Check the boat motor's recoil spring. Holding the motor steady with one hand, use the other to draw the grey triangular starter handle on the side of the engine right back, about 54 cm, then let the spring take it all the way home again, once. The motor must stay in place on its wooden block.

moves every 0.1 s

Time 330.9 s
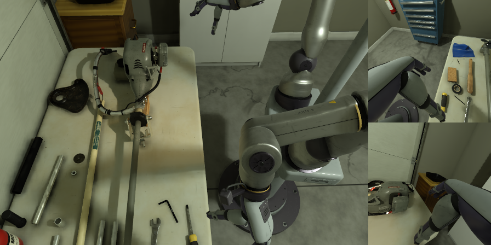C553 R524660509456590496431469566106t516488636i528615637m505616638r482616634 L528662287454589499435467569106t517512636i528385637m506384638r482384634

hold
Rt508504502i500504499m500501500
Rt541529501i502517492m500512499r500505499
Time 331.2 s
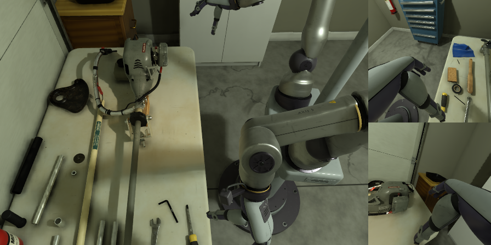C553 R524660509456590496431469566106t518488636i528616637m506616638r482616634 L528662287454589499435467569106t517512636i528385637m505384638r482384634

Rt563562485i503527485m500527494r498516494
Rt554589463i504537472m500542482r497526488
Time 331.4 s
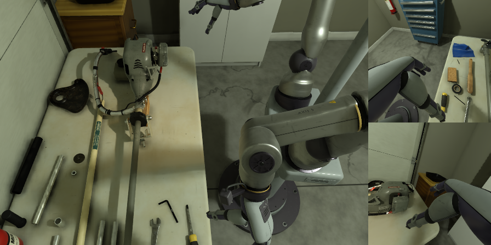C553 R524660509456590496431469566098t558515636i530631630m505629637r482622632 L528662287454589499435467569106t517512636i528385637m505384638r482384634

Rt510594449i503526478m500539477r496535477
Rt483565461m500522484r497527480
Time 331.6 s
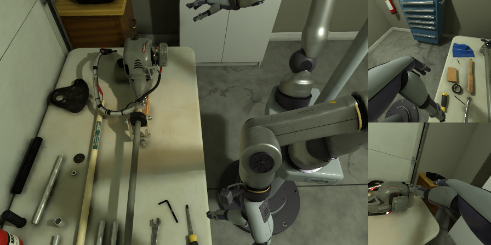C553 R524660509456590496431469566061t587579602i533654612m505659622r480644621 L528662287454589499435467569106t517512636i528385637m506384638r482384634

Ri500502497m500511489r498514488
Rt487511494i500502497m500505494r499506493
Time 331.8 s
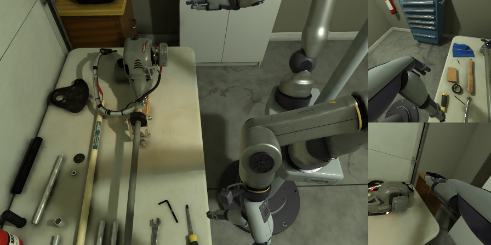C553 R524660509456590496431469566037t569609585i533657608m506667615r478658609 L528662287454589499435467569106t517512636i528385637m505384638r482384634

Rt492505498i500502497 Li500501500r500501500
R499500500500499500500 L498500505501502501500t500494501i499506501m500506500r501506500
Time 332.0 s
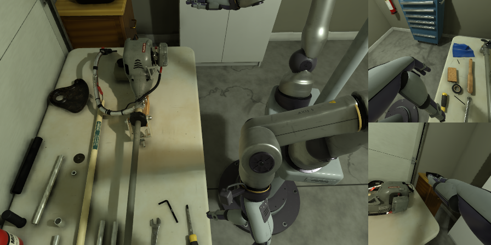C553 R524660509456590496431469566035t564612583i533658606m506670611r478660607 L528662287454589499435467569106t517512636i528385637m505384638r482384634

R496501500501497501500t497501500 L496501512503505502500t500489501i499511501m500512500r501512500
R493502500502496502500t499501499 L493501521505509503500t500488501i499513500m500512500r501512500
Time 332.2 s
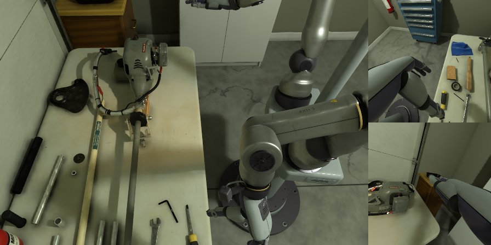C553 R523660509455589496430468564034t561614583i533658606m505670611r478660606 L527662290452588502438465570099t517506637i528392638m506390638r483390634

R491502500503494503500 L490501529508513504500t500488500i499511500m500512500r501512500
R489502501503493503500 L488501534509515505500t500499500i500499500m500501500r500505500
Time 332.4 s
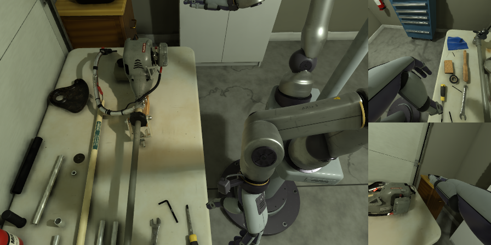C553 R521660509454588496428465560034t561614582i533658605m505670611r478660606 L525662296450586512446459574083t517498637i527400638m505398638r484398634

R489503501503493503500 L488502535509516506500t500489501i500504501m500504500r500505500
R489503501503492503500 L488502536509516506500t500498500i500503500m500503500r500502500
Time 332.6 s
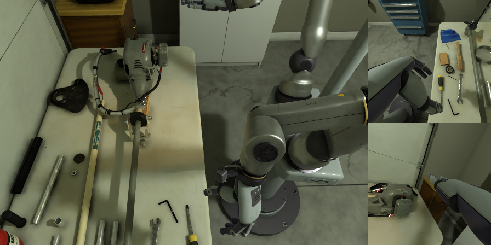C553 R518661509452588495426463555034t561614582i533658605m506670611r478660606 L522662305449583523457452576082t517497637i527399639m505399638r484401634

R489502500502492502500 L488502537508516506500i500502500m500505500r500503500
R488502500502492502500 L487503538508517506500t500500499i500501499m500504500
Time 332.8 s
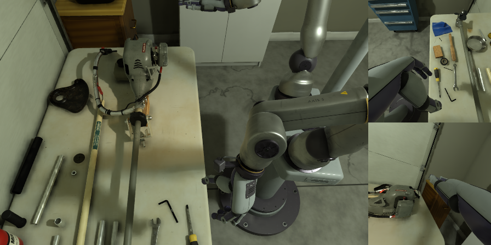C553 R516662509451587493423461550034t561614582i533658605m505670611r478660606 L519663313449579534468446578075t517494637i527402639m505402638r484402634

R488502500502492502500 L487503539508517506500t500501500i500498500m500501500
R489502501502492501500 L488504539508516505500t500487500i500507500m500504500
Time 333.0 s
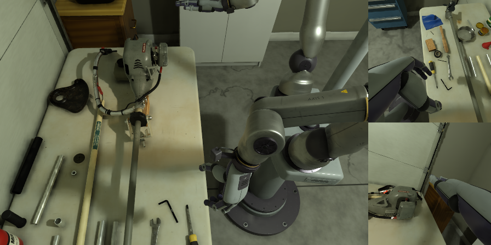C553 R513662509450586492420459544034t561614582i533658605m506670611r478660606 L517663322450574545481440578074t517493637i527402638m505404638r484403634

R489502501502492501500 L487504540508516506500t500499500i500502500m500501500
R489502500502492501500 L487504540508516506500t500494500i500503500m500503500
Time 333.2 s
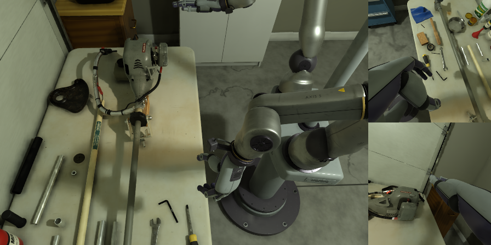C553 R511663509451586490418458540034t561614582i533658605m506670611r478660606 L515664329452571552490436576067t517488637i526405638m505405638r484403634

R489502501502492501500 L487504542508516506500t500505500i500499500m500499500
R489502501502492501500 L486505544508516507500
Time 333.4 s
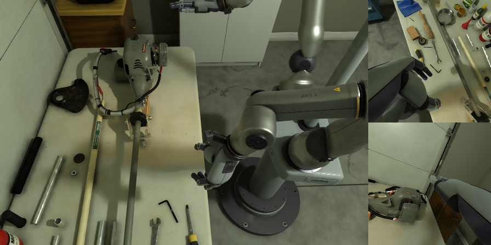C553 R509663509451586489416457534034t561614582i533658605m505670611r478660606 L512664338456565561501432573066t517488637i526405638m506406638r484404634

R489502501501492500500 L486505546508516508500
R489502500501492500500 L485505547507516508500
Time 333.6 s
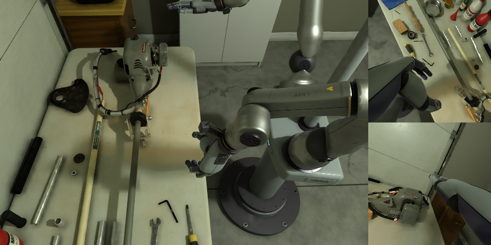C553 R507664509451586487415456528034t561614582i533658605m505670611r478660606 L509665349460559570514428568070t517491637i526405638m506405638r484404634

R489502500502492499500 L485505548507516508500
R489502500502492499500 L485506549507515509500
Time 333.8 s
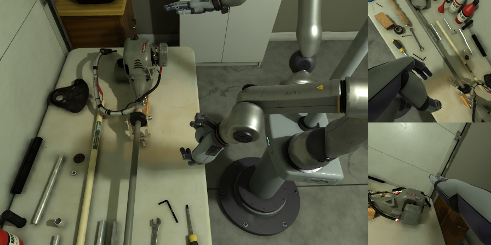C553 R504665509453587484412456520034t561614582i533658605m506670611r478660606 L505666362467552579529426561071t517492637i526405638m506405638r484404634

R489502500502492499500 L485507551506515510500
R490503501502492498500 L486507551505514510500
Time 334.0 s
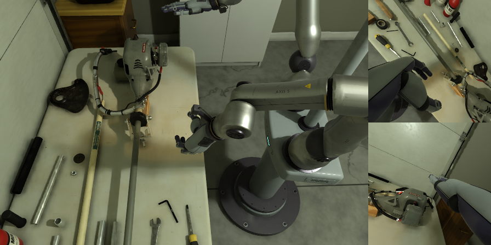C553 R502665509455587482411457514034t561614582i533658605m505670611r478660606 L502667373472546584541426554071t517492637i526405638m505405638r484404634

R489503500502492498500 L486507553505513511500
R490503500502492498500 L487507551504511511500
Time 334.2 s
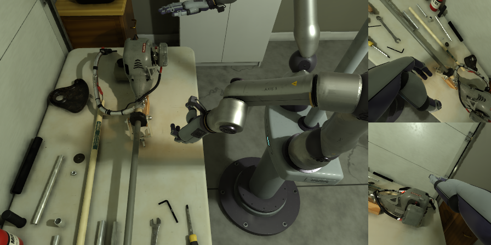C553 R499666509458589481409458508034t561614582i533658605m505670611r478660606 L500668385477541588552428547071t517492637i526405638m506405638r484404634

R490504500502492498500 L486508553503511512500
R490503499503493498500 L487508552502510513500
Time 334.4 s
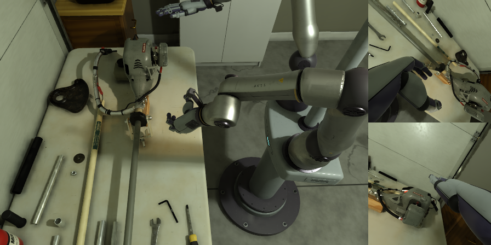C553 R497667509460590480408460501034t561614582i533658605m506670611r478660606 L497670396481538591561433541071t517492637i526405638m505405638r484404634

R490504499503493498500 L487508553501508513500
R491504499503493497500 L488508552500506514500
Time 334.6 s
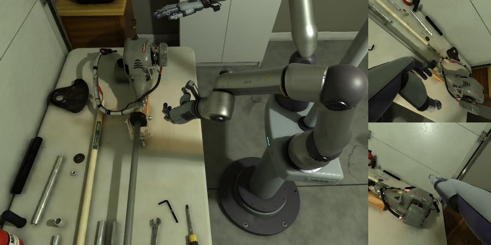C553 R495668508463591480408461495034t561614582i533658605m506670611r478660606 L494671408483536592570439536071t517492637i526405638m506405638r484404634

R491504500503493497500 L488509553498505515500
R491503499503493497500 L489508550497504515500
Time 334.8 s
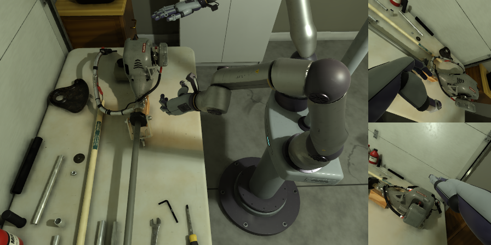C553 R493669508467592480407464489034t561614582i533658605m506670611r478660606 L491674419483535592578448534071t517492637i526405638m506405638r484404634

R492504500503494497500 L491507545495502514500
R493504500503495497500 L491507542493500514500
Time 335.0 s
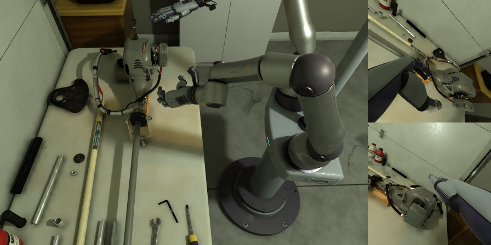C553 R492670508470593481407467484034t561614582i533658605m505670611r478660606 L489675428481537591584458534071t517492637i526405638m506405638r484404634

R492504500503494497500 L491508543491499514500
R492504499503494496500 L492507541490498514500
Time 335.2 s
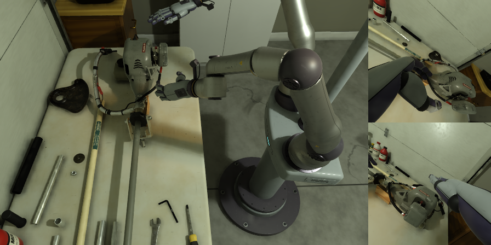C553 R490671508473595482407469479034t561614582i533658605m506670611r478660606 L487677438476541588588470538071t517492637i526405638m505405638r484404634

R492505499504494495500 L492508539489497514500
R492505498504494496500 L493507535489495513500
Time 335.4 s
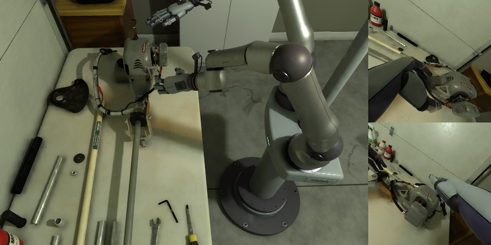C553 R489672508477596483407474474034t561614582i533658605m505670611r478660606 L485679446470545584589482542071t517492637i526405638m506405638r484404634

R492505498504494496500 L493507532488494512500
R492505498505495495500 L494507528487493511500
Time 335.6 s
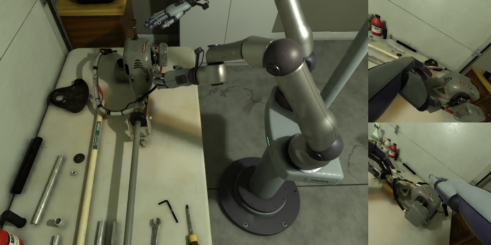C553 R487673508481597485408477469034t561614582i533658605m505670611r478660606 L483681453462550578588494547071t517492637i526405638m506405638r484404634

R492506498505495495500 L494508525486491509500
R493506498505495495500 L494508523486490508500
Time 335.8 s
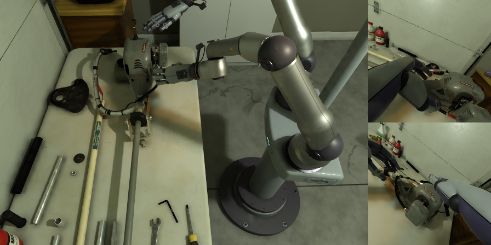C553 R486675507486598489408482465034t561614582i533658605m505670611r478660606 L481683458453555569585506552071t517492637i526405638m505405638r484404634

R493506499505496495500 L494507520486490506500
R493505499505496495500 L494506516487489505500
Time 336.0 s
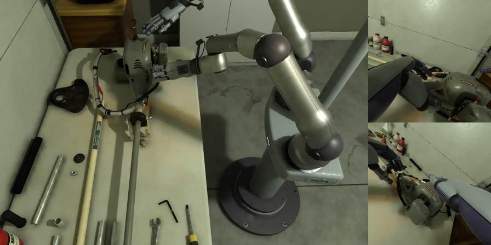C553 R485676507489599491409486462034t561614582i533658605m506670611r478660606 L480684461447558562581514556071t517492637i526405638m505405638r484404634

R494505499505497495500 L495506512489490503500
R495505498504498496500 L496505508492491502500
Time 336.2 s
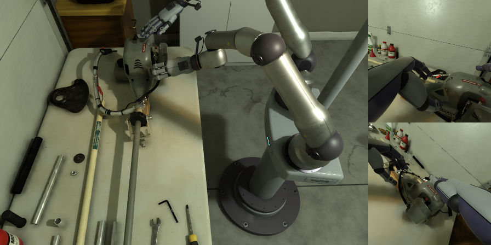C553 R483677507494600495409492458034t561614582i533658605m505670611r478660606 L478686464440563549575523562071t517492637i526405638m506405638r484404634

R497503498503498498500 L497503505494493501500
R498503500502499498500 L498503504496495500500
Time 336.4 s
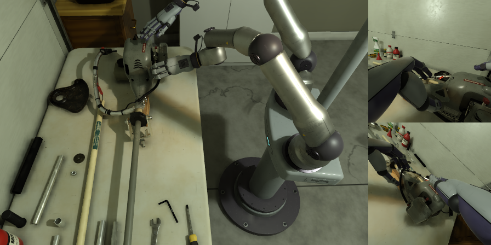C553 R483678507496600498410495457034t561614582i533658605m505670611r478660606 L478687465437565542571527565071t517492637i526405638m505405638r484404634

hold
hold
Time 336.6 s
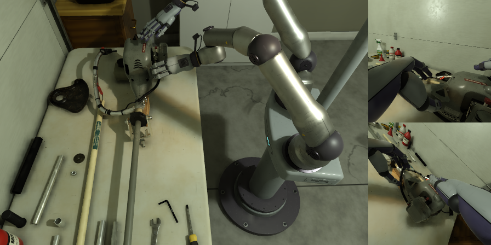C553 R482678507497600498410497457034t561614582i533658605m506670611r478660606 L477687465436566540570527566071t517492637i526405638m505405638r484404634

L500500500500500500500
hold
hold
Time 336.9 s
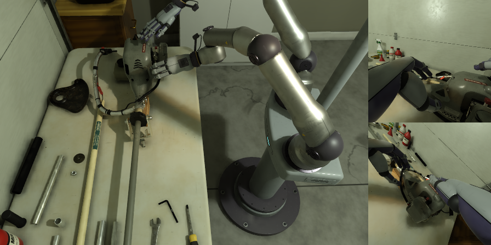C553 R482678507497600498410497457034t561614582i533658605m506670611r478660606 L477687465436566540570527566071t517492637i526405638m505405638r484404634

R496506500 L498503503
R493512500 L495506506
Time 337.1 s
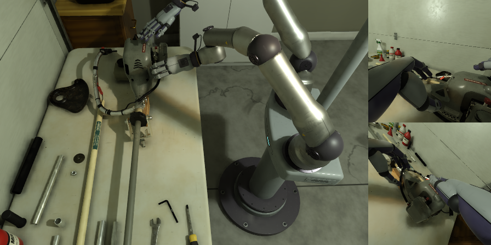C553 R482679507497600498410496457034t561614582i533658605m506670611r478660606 L477688466436566540570527566071t517492637i526405638m505405638r484404634

R491515500 L492509508
R490514501 L490511509
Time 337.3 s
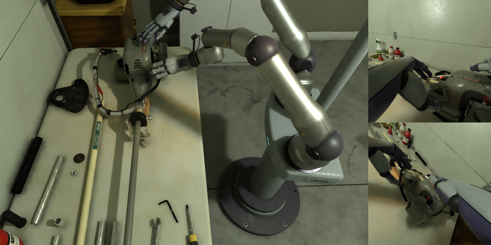C553 R481682507497600498410497457034t561614582i533658605m505670611r478660606 L476689467436566540570527566071t517492637i526405638m506405638r484404634

R493514501 L489513510
R498514500 L489513510
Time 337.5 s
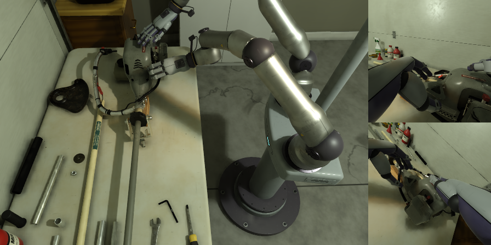C553 R478685507497600498410497457034t561614582i533658605m505670611r478660606 L473693469436566540570527566071t517492637i526405638m506405638r484404634

R501513500 L489512509
R500514500 L488512508
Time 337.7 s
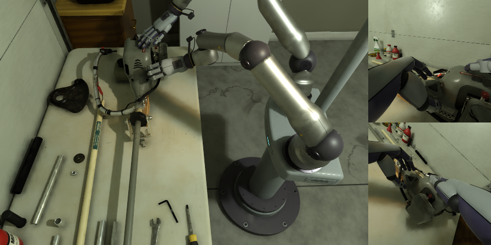C553 R478688507497600498410497457034t561614582i533658605m505670610r478660606 L471695471436566540570527566071t517492637i526405638m505405638r484404634

R500515500 L490510506
R500518500m500498503r500499502 L491509505
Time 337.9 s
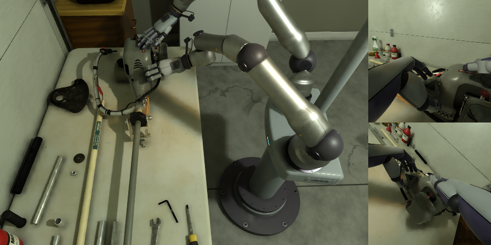C553 R478690507495600498410495457035t561614582i533659605m505673606r478662603 L468698473436566540570527566071t517492637i526405638m505405638r484404634

R501520500m500497504r500499502 L493507504
R501522499r500498503 L494506504
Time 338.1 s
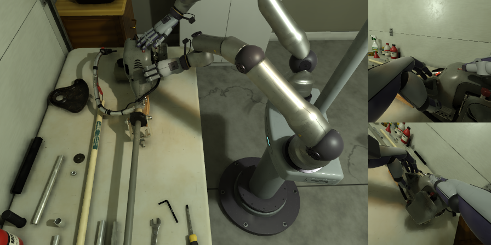C553 R478692507492600498410492457037t561614582i534660603m506676603r477665600 L467699474436566540570527566071t517492637i526405638m506405638r484404634

R501523499m500494508r501496506 L496504503
R501523499i500498503m500492511r501494508 L496503502
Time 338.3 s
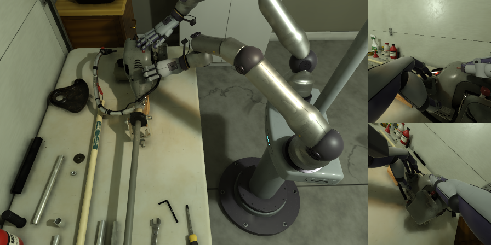C553 R478694507489599497411489457039t561614582i534662600m505677601r477666598 L466700474436566540570527566071t517492637i526405638m505405638r484404634

Rm500490514r501492510 L498503501
R502519498i499494508m500489515r501490513 L499502501
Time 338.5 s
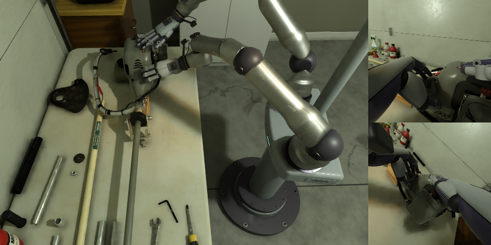C553 R477694508487599497411487457040t561614582i534663599m505677601r477666597 L465700475436566540570527566071t517492637i526405638m505405638r484404634

R502518498i499495507m500490513r501489514
Ri499494508m500489515r501489514
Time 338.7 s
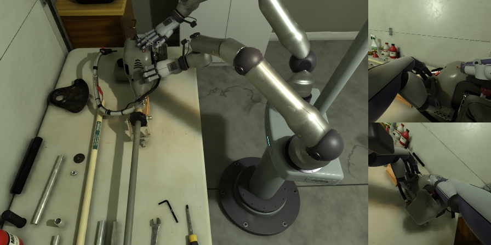C553 R477694507486599497411486457039t561614582i534663600m506677602r477666599 L465700475436566540570527566071t517492637i526405638m506405638r484404634

Ri499494508m500488515r501488515
Rm500488515r502487516
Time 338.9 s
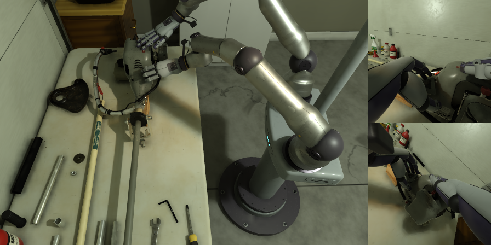C553 R477694507486599497411486457038t561614582i534662601m506676602r477665599 L465700475436566540570527566071t517492637i526405638m506405638r484404634

Ri499493508m500485518r501489514
Ri499493508r501488514 L499501501
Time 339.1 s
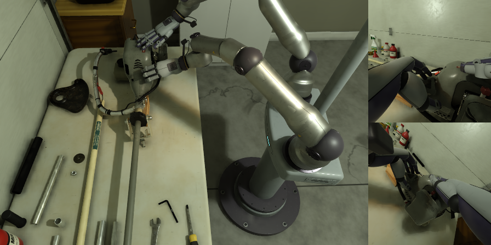C553 R477694507485599497411485457038t561614582i534661602m506675603r477665600 L465700475436566540570527566071t517492637i526405638m505405638r484404634

Ri499492509m500484518r501488515
Ri499492510m500484518
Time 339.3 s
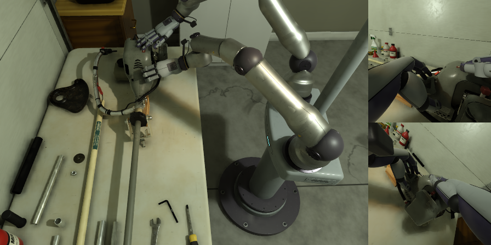C553 R477694507485599497411485457037t561614582i534661602m506675604r477664601 L465700475436566540570527566071t517492637i526405638m506405638r484404634

Rm500483519r502487515
Ri499492510m500482519
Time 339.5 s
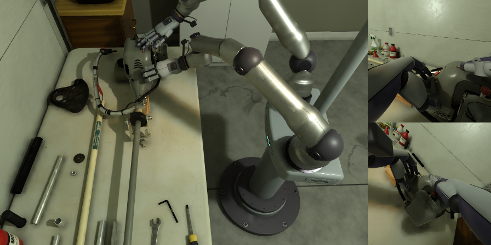C553 R477694507485599497411485457036t561614582i534660604m506674606r477663603 L465701475436566540570527566071t517492637i526405638m506405638r484404634

Ri499492509m500482519r501487514 Lt500496500i500504500m500506500r500505500
Ri499491509m500481520 Lt500491500i499509500m500511500r501511500
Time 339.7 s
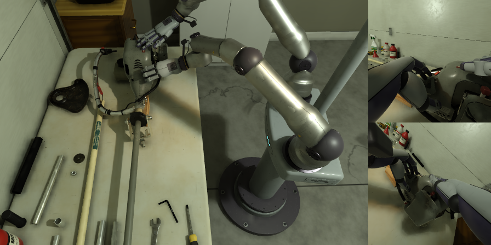C553 R477693507485599497411485457036t561614582i534660605m506674606r477663603 L465701475436566540570527566071t517492637i526405638m506405638r484404634

Ri499490510r502486515 Lt500490500i499510500m500512500r501512500
Ri499492508m500481520r502484516 Lt500491500i499511500m500512500r501512500
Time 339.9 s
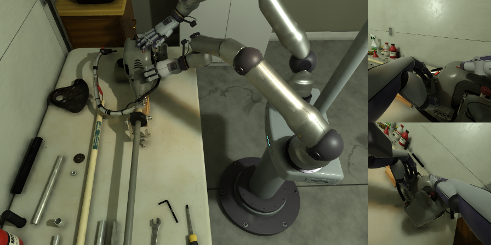C553 R476693507485599497411485457035t561614582i533659605m506673607r478662604 L465700475436566540570527566058t517486637i526411638m505413638r485411634

Ri499492508m500480520 Lt500491500i499512500m500513500r501512500
Ri499492509m500479521r502484516 Lt500490500i499514500m500513500r501512500
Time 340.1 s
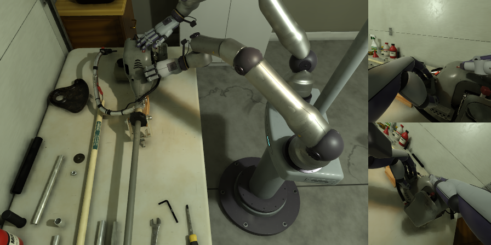C553 R476693507485599497411485457035t561614582i533658606m505672608r478661604 L465700475436566540570527566042t517480637i525420639m506422638r486419634

Ri499492509m500478521 Lt500489500i499514500m500505500r500499499
Ri499492509m500478521r502484516 Lt500498499i500503499m500502499r500502499
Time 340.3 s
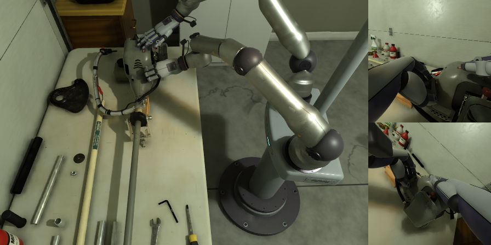C553 R476693507484599497411485457034t561614582i533658606m505672608r478661605 L465700474436566540570528566034t516476638i525425639m505426639r486421635

Ri499493507m500477522 Lt501487496i499508496m500505497r500505499
Ri499494507 Lt503474492i499517494m500510496r500505499
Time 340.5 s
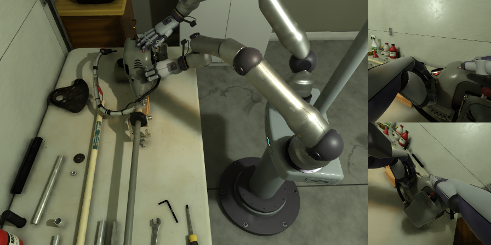C553 R476693507484599496411484457034t561614582i533658607m505672609r478661605 L465700474436566540570528566033t516474637i525425638m505425638r486421634

Rm500477522 Lt504466488i498523492m500513495r501507498
Rm500476522 Lt504469489m500513495r501508498
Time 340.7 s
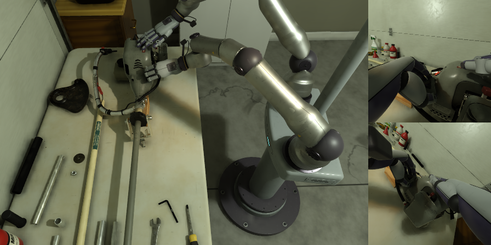C553 R476693507484599496411484457034t561614582i533658607m505672609r478661605 L465701474436566540570528566027t516470635i524426638m505427638r486422634

Ri499494506r502484516 L503497500i498523492m500513495
R505523501i499495506m500476523 L507492497t505474491
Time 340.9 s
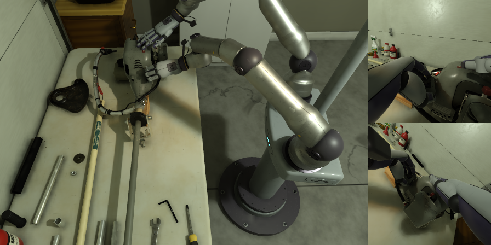C553 R476693507484599496411484457034t561614582i533658607m505671609r478661605 L465700474436565540569528566024t515467634i524427638m505428637r486423634

R505523501m500475523 L513484493
R505523501i499495505 L518477489
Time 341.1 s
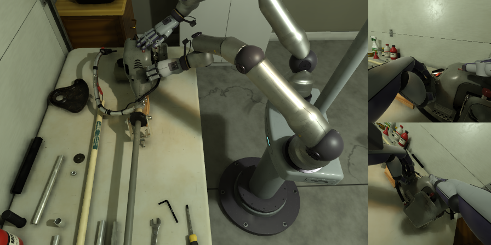C553 R476693507484599496411484457034t561614582i533657607m505671609r478660606 L467699473436565540570529566024t515468634i524427638m505428638r486423634

R504523502i499496504r502484515 L524469485
R504522502 L531460480t504472490i498521493m500511496r500505499
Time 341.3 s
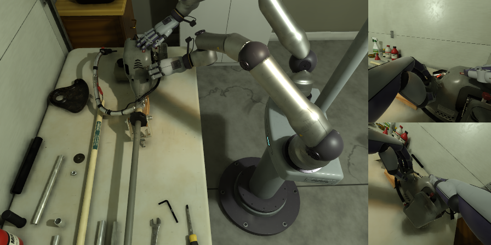C553 R476693507484599496411484457033t561614582i533657608m505671610r478660606 L470695471436566540570528565025t515468635i524427638m505428638r486423634

Ri500497503m500475522 L535454477
R504523502m500475522 L537452475
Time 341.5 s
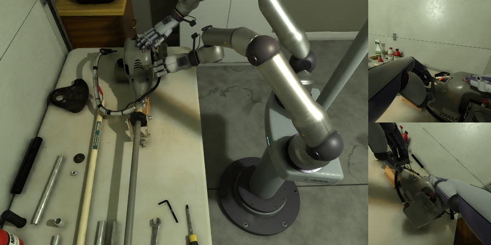C553 R476692507484599495411484457033t561614582i533656608m505670611r478659607 L478685465436565540570529566024t515468635i524427638m506428638r486422634

Ri500498502 L535454476
Ri500499501 L534456477
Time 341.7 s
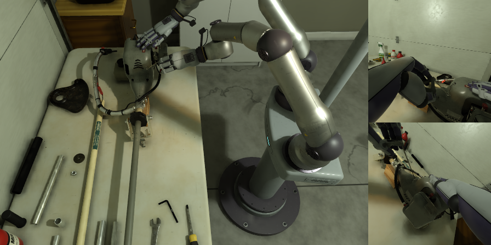C553 R476692507484599495411484457032t561614582i533656608m505670611r478659607 L484677461436566540570528565025t515468635i524426638m506427638r486422634

L536452475
Ri500499501r502486513 L537450474
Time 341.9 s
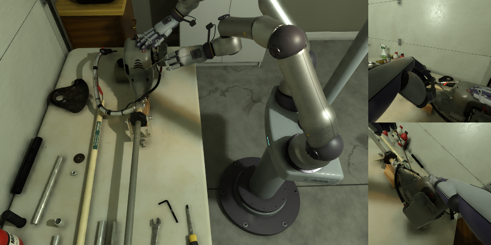C553 R476692507484599495411484457032t561614582i533656608m506670611r478659607 L489670457436565540570528566025t514468635i524427638m506428638r486422634

Ri500499500 L535453475
Ri500499500 L535453475
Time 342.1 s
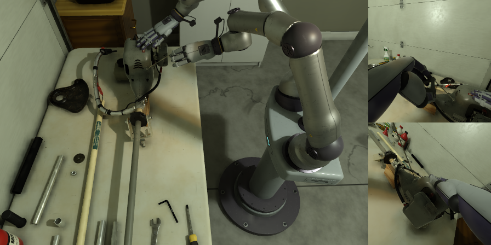C553 R476692507484599495411484457033t561614582i533656608m506670611r478659607 L496662452436566540570528566025t514468635i524427638m506428638r486422634

R504523502i500501499 L537451474
Rr502486514 L537450474
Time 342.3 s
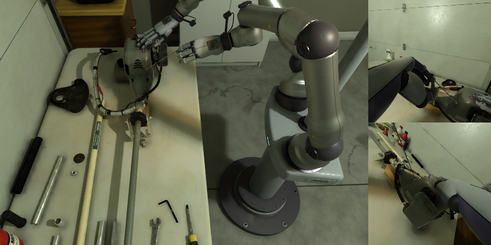C553 R476692507484599496411484457033t561614582i533657607m505670611r478659607 L505651446436565540570528566024t514468635i524427638m506428638r486422634

L534454476
Ri500501499 L536451474
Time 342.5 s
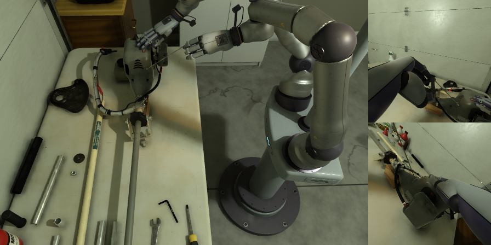C553 R476692507485599496411484457033t561614582i533657607m506670611r478660607 L510643442436566540570528565025t514469635i524427638m506428638r486422634

Ri500501499r502487513 L537449472
L536450472
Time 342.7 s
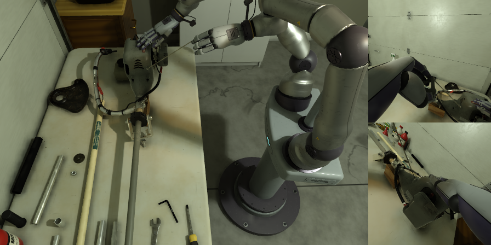C553 R476692507484599496411484457033t561614582i533658606m505670611r478659607 L518634437436566540570528566025t514468635i524427638m506428638r486423634

L533453474
Rr501488512 L535450473
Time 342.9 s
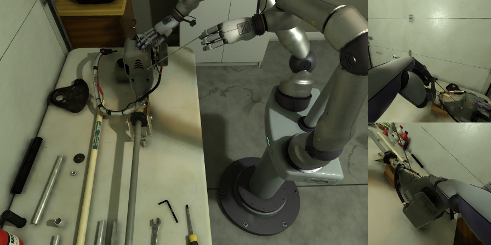C553 R476692507484599496411484457034t561614582i533658606m506670611r478660607 L524627433436566540570528565025t514469635i524427638m506428638r486423634

L535450473
L531457476
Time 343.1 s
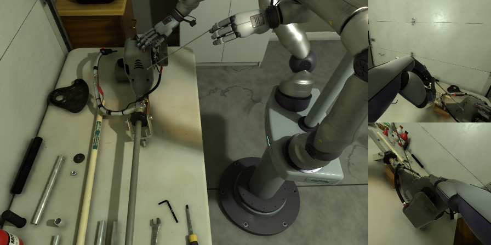C553 R476692507484599496411484457034t561614582i533659605m505670611r478660607 L531617428436566540570528565025t514469635i524427638m506428638r486423634

L524464480
R502523502 L522466481501499500500
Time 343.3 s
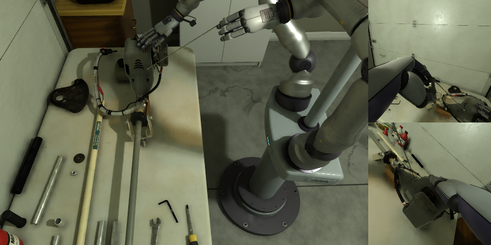C553 R476692507485599496411484457034t561614582i533659605m505670611r478660607 L534613425437566540570528565025t514469635i524427638m505428638r486423634

Rm500475522r501489512 L520470483
L517473485
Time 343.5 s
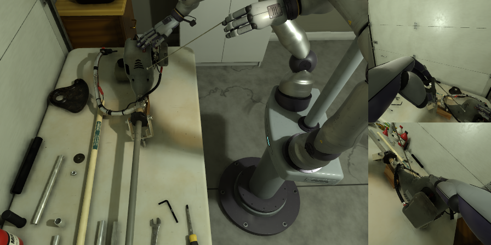C553 R476692507484599496411484457034t561614582i533659605m505670611r478660607 L538609423436566539570529565025t513469635i524427638m505428638r486423634

Rr501489511 L512480489
Rr502486514 L507487492
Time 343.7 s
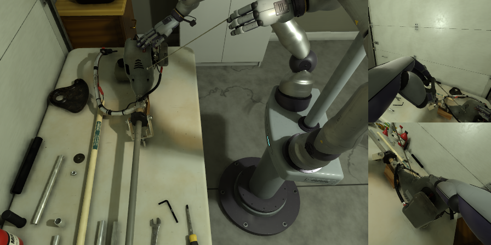C553 R476692507484599496411484457034t561614582i533659605m506670611r478660607 L541605421436566539570529565024t513469635i524428638m506429638r486423634

Rr502486513
Rr501490510
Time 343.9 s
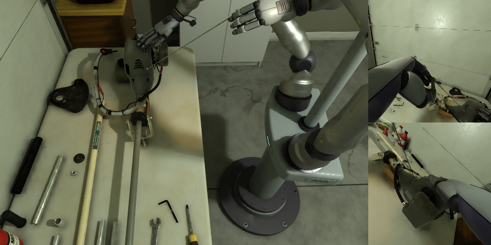C553 R476692507484599496411484457034t561614582i533659605m505670611r478659607 L541604420436566540570529565024t513469635i524428638m506429638r486423634

Rm500475522
L498499499
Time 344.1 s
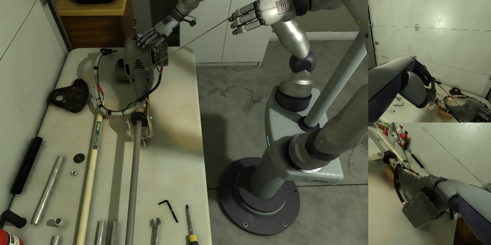C553 R476692507484599496411484457034t561614582i533659605m506670611r478660607 L541604420436566540570529565024t513469635i524428638m505429638r486423634

R503523501m500474522 L492506504
R504523501 L484516509
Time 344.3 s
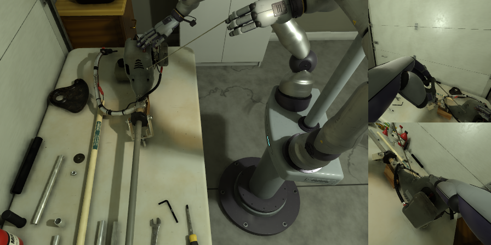C553 R476693507484599496411484457034t561614582i533659605m506670610r478660607 L539608422436566540570529566024t513469635i524428638m506429638r486423634

Rr501490510 L477525514
R504523501 L473531518
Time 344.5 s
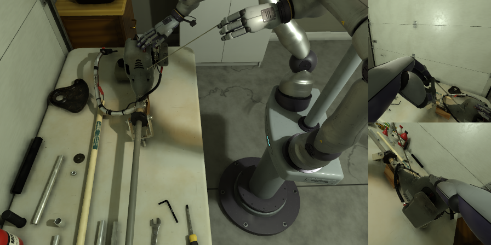C553 R476693507484599496411484457034t561614582i533659605m506671610r478660606 L533615426436566540570529566024t513469635i524428638m505429638r486423634

R505523501 L471532519
Rr501490510 L472532519
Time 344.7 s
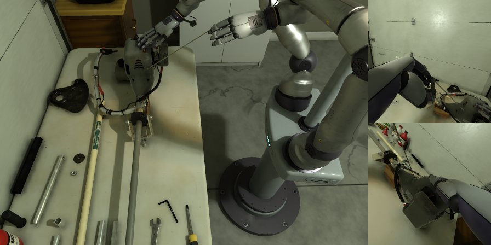C553 R476693507484599496411484457034t561614582i533659605m506671610r478660606 L527623431436566539570528566024t513469635i524428638m505429638r486424634

R505522500 L471533519
L471533520
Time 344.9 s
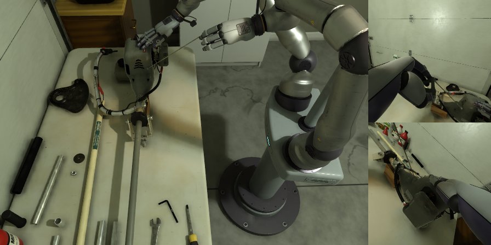C553 R476693507484599496411484457034t561614582i533659605m506671609r478660606 L520631435436566539570528566024t513469635i524428638m506429638r486424634

R505522500m500473524 L472532519
Rr501489511 L471532520501500499500
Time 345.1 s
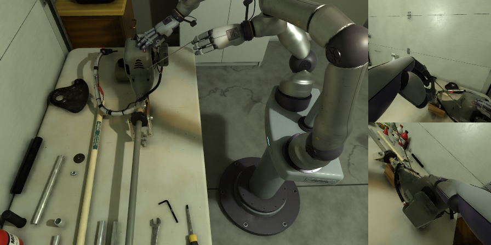C553 R476693507484599496411484457034t561614582i533659605m506671609r478660606 L514639440436566539570528566024t513468635i524428638m506429638r486424634

Rm500472524 L471533520
Rr501489512 L471533520
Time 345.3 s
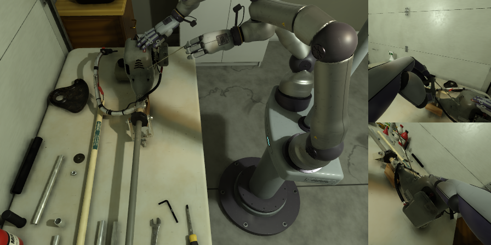C553 R476693507484599497411485457034t561614582i533659605m506671609r478660606 L508647444436566540570528566023t513468635i524428638m505429638r486423634

Rm500471525r501488512 L472531520
Rr501489512 L472531520
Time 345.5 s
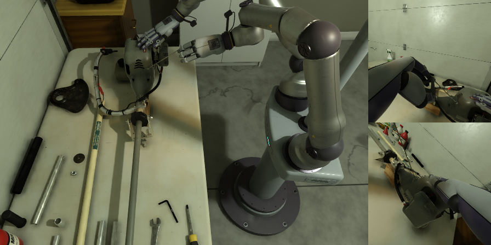C553 R476693507484599496411484457034t561614582i533659605m505671609r478660606 L502654448436566539570528566023t513468635i524428638m506429638r486423634

Rm500471525 L471532520
L470533521
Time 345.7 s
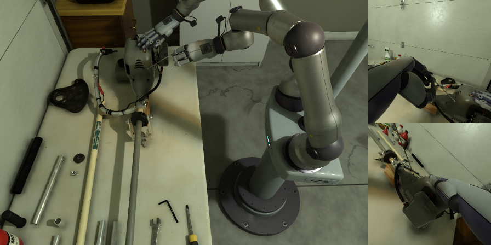C553 R477693507484599496411484457034t561614582i533659605m506671609r478660606 L496662453436566539570528566023t513468635i524428638m505429638r486424634

Rm500470525 L470534521
L470534521t508471490r500505499
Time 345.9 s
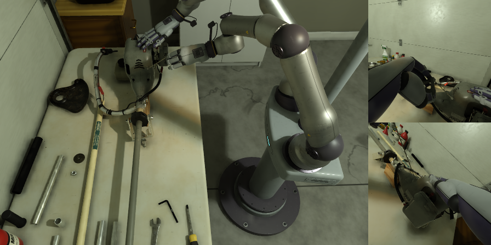C553 R477693507484599496411484457034t561614582i533659605m505671610r478660606 L489671458436566539570528566023t513468635i524428638m505429638r486424634

L470533521
Rm500470525 L470533521
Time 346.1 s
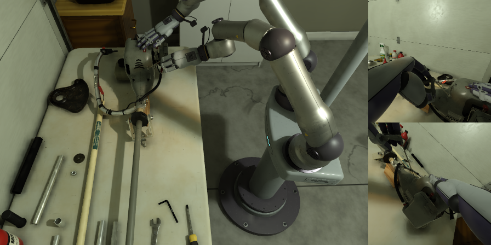C553 R476693507484599496411484457034t561614582i533659605m505671610r478660606 L483679462436566539570528566023t513468635i524428638m506430638r486424634

Rr501490511 L470534521
L473531519
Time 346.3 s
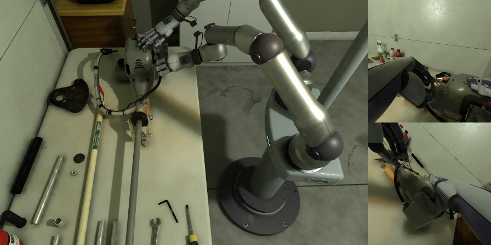C553 R476693507484599497411484457034t561614582i533659605m506671610r478660606 L477687467436566539570528566023t513468635i524428638m506430638r486424634

Rm500470525r501490510 L475528517
Rr501491510 L479523514
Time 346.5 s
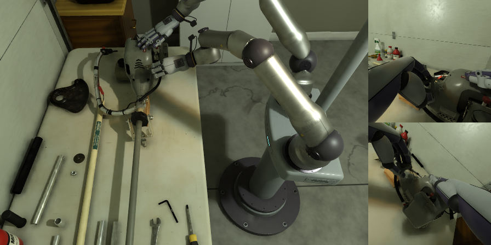C553 R476693507484599497411484457034t561614582i533659605m505671610r478660606 L472693470436566540570528566023t513468635i524428637m506430638r486424634

L482519512
L486514510
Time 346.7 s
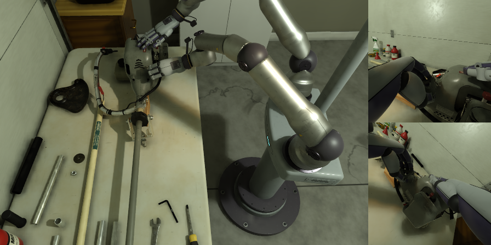C553 R477693507484599496411484457034t561614582i533659605m506671610r478660606 L468697473436566540570528566023t513468635i524428638m505430638r486424634

Rm500471525r501490510 L490510507
Rr501491509 L493505504
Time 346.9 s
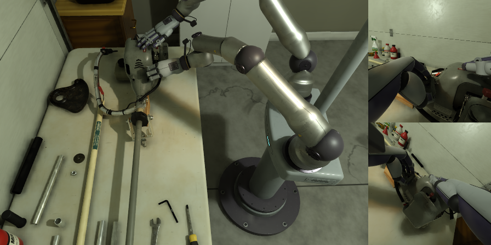C553 R477693507484599496411484457034t561614582i533659605m505671610r478660606 L466700474436566540570528566023t513468635i524428638m505430638r486424634

Rr501492508
Rr501490510
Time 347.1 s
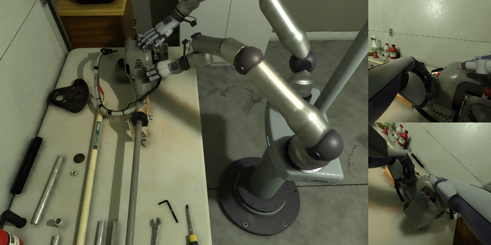C553 R477693507484599496411484457034t561614582i533659605m506671610r478660606 L466700474436566540570528566023t513468635i524428637m506430638r486424634

hold
L499497500
L498500501t505485496i499510497m500504498r500502499
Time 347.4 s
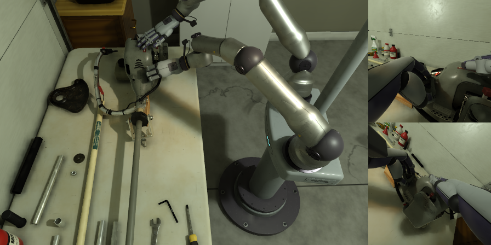C553 R477693507484599496411484457034t561614582i533659605m505671610r478660606 L466700474436565540570528566023t513468635i524428637m506430638r486424634

R505521499m500470525 Lt501500500i500499500m500499500r500499500
R504520499 Lt500501500
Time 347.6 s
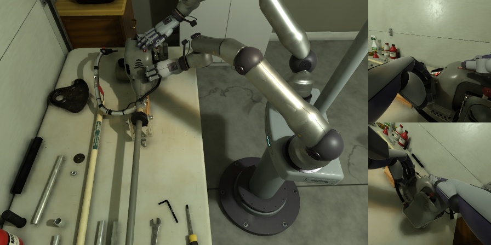C553 R477693507485599497411485457034t561614582i533659605m506671610r478660606 L466700474436565540569528566027t512472635i524427638m505429638r486423634

R504519499 L499500501i500498500m500498500r500498500
R505516499m500470525 Lt501499500i500498500m500498500r500498500
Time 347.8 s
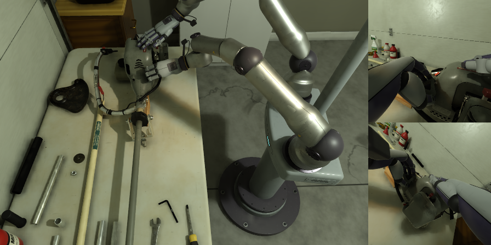C553 R477692507485599497411485457034t561614582i533659605m506670611r478659607 L465700475436565540569528566030t511473635i524426638m505428638r486423634

R505511499 L500501501t502499500i500498500m500497500r500497500
R504506499 L501500500t504507501i501490500m500488500r499492500
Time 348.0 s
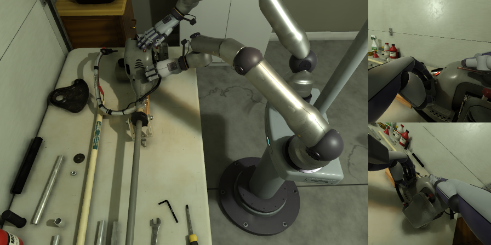C553 R477691507487599497411487457033t561614582i533659605m505668613r478658609 L465700475436565540569528566033t511474635i525424638m506425638r486420634

R504501499 L502498499t506516501i502483500m500484500r499487500
R505496499m500474521r501495505 L506495496t507524501i502480500m500482500r499485500
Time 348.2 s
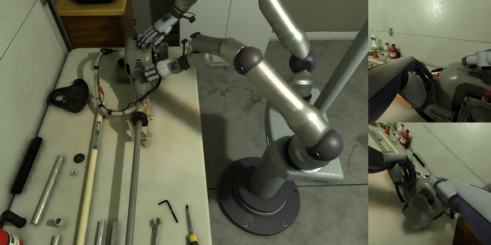C553 R477689507490599497411489457031t561614582i533659605m505664617r478654613 L466699474436565540570528566056t515485636i526412638m505413638r485411634

R505490500m500475520r501497503 L511491494t505521500i501488500m500488500
R505483501m500480515r500501499 L515485491t501506500i500496500
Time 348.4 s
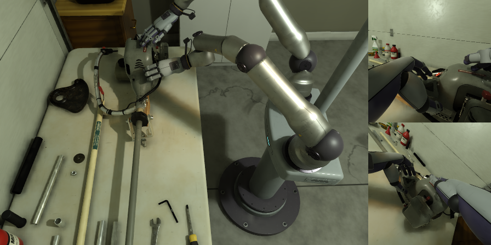C553 R478686507493600497410492457026t561614582i533659605m506655626r479652615 L469697473436566540570527566077t518499636i527404638m506405638r484405634

R507476502m500485510r499506494 L520480487t499497500
R513470503501500496500m500493504r499507493 L525475484t498494500
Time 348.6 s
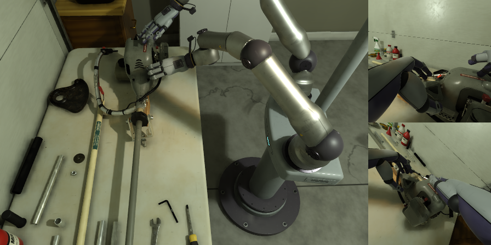C553 R480680508495600498410495457021t561614582i533659605m506644633r478656611 L474692470436566540570528566074t517495637i527405638m505404638r484404634

R521467506m500514490r499506494 L528472483
R528471509m500523482 L526473484
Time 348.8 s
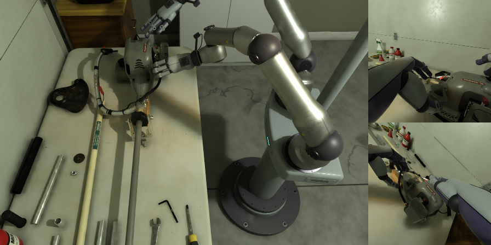C553 R485673509496600498410496456025t561614582i533659605m506653627r478660607 L480686466436565540570528566072t516493636i527405638m505404638r484404634

R532477511m500521482 L522477486
R530484510m500511488r500500499 L517483489
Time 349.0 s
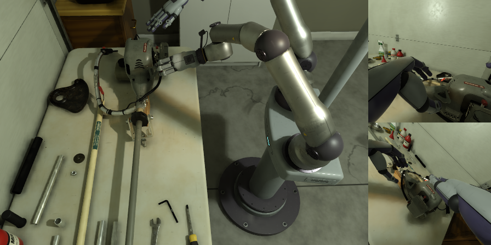C553 R492668512496600498410496457032t561614582i533659605m505667615r478660606 L484681463436566540570528566072t516493636i527405638m505404638r484404634

R524490508m500503496r500501498 L512488492
R515495505m500503496r500500499 L507493496
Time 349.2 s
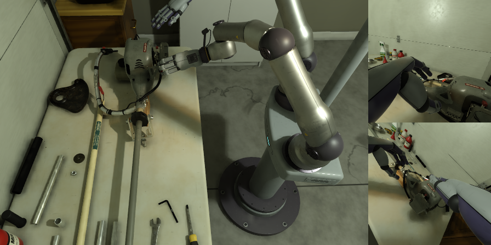C553 R496667513496600498410496456033t561614582i533659605m505669613r478661605 L486679462436566540570528566072t516493636i527405638m506404638r484404634

Rm500501498
Rr500500501
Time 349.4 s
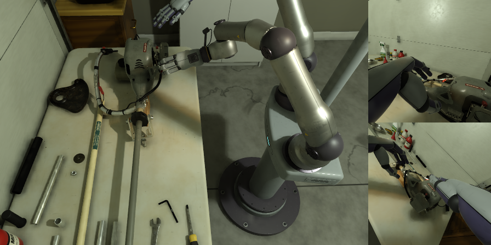C553 R497666514497600498410496456034t561614582i533659605m505670611r478660605 L487678461436566540570528566072t516493636i527405638m505404638r484404634

hold
hold
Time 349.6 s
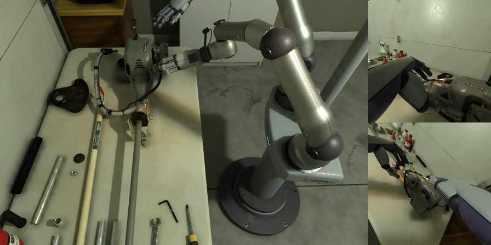C553 R497666514497600498410496456033t561614582i533659605m505670611r478661606 L487678461436566540570528566072t516493636i527405638m505404638r484404634

hold
Rr500501499
Rr500499500
hold
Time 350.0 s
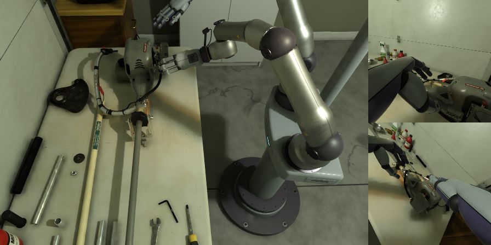C553 R497666514497600498410496456033t561614582i533659605m505670611r478661606 L487678461436566540570527566072t516493636i527405638m505404638r484404634

hold
hold
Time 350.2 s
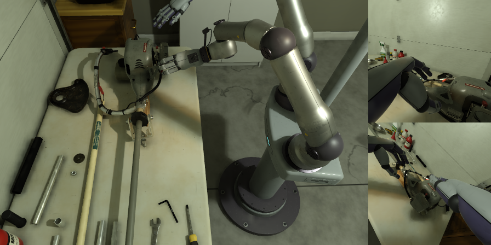C553 R497666514497600498410496457033t561614582i533659605m505670611r478660606 L487678461436566540570527566072t516493636i527405638m505404638r484404634

Rr500501500
hold
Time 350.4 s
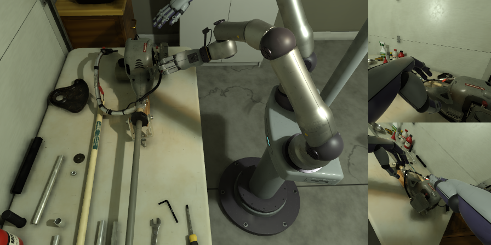C553 R497666514497600498410496457033t561614582i533659605m506670611r478660606 L487678461436566540570527566072t516493636i527405638m505404638r484404634

hold
hold
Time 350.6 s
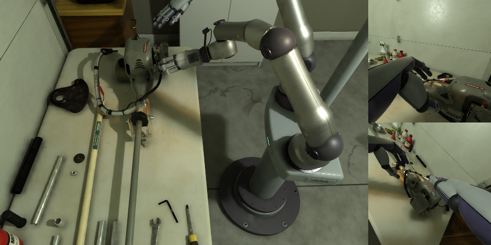C553 R497666514497600498410496457033t561614582i533659605m505670611r478661606 L487678461436566540570527566072t516493636i527405638m505404638r484404634

Rr500501499
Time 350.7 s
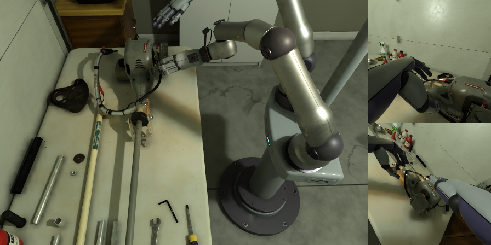C553 R497666514497600498410496457033t561614582i533659605m505670611r478661606 L487678461436566540570527566072t516493636i527405638m506404638r484404634

done
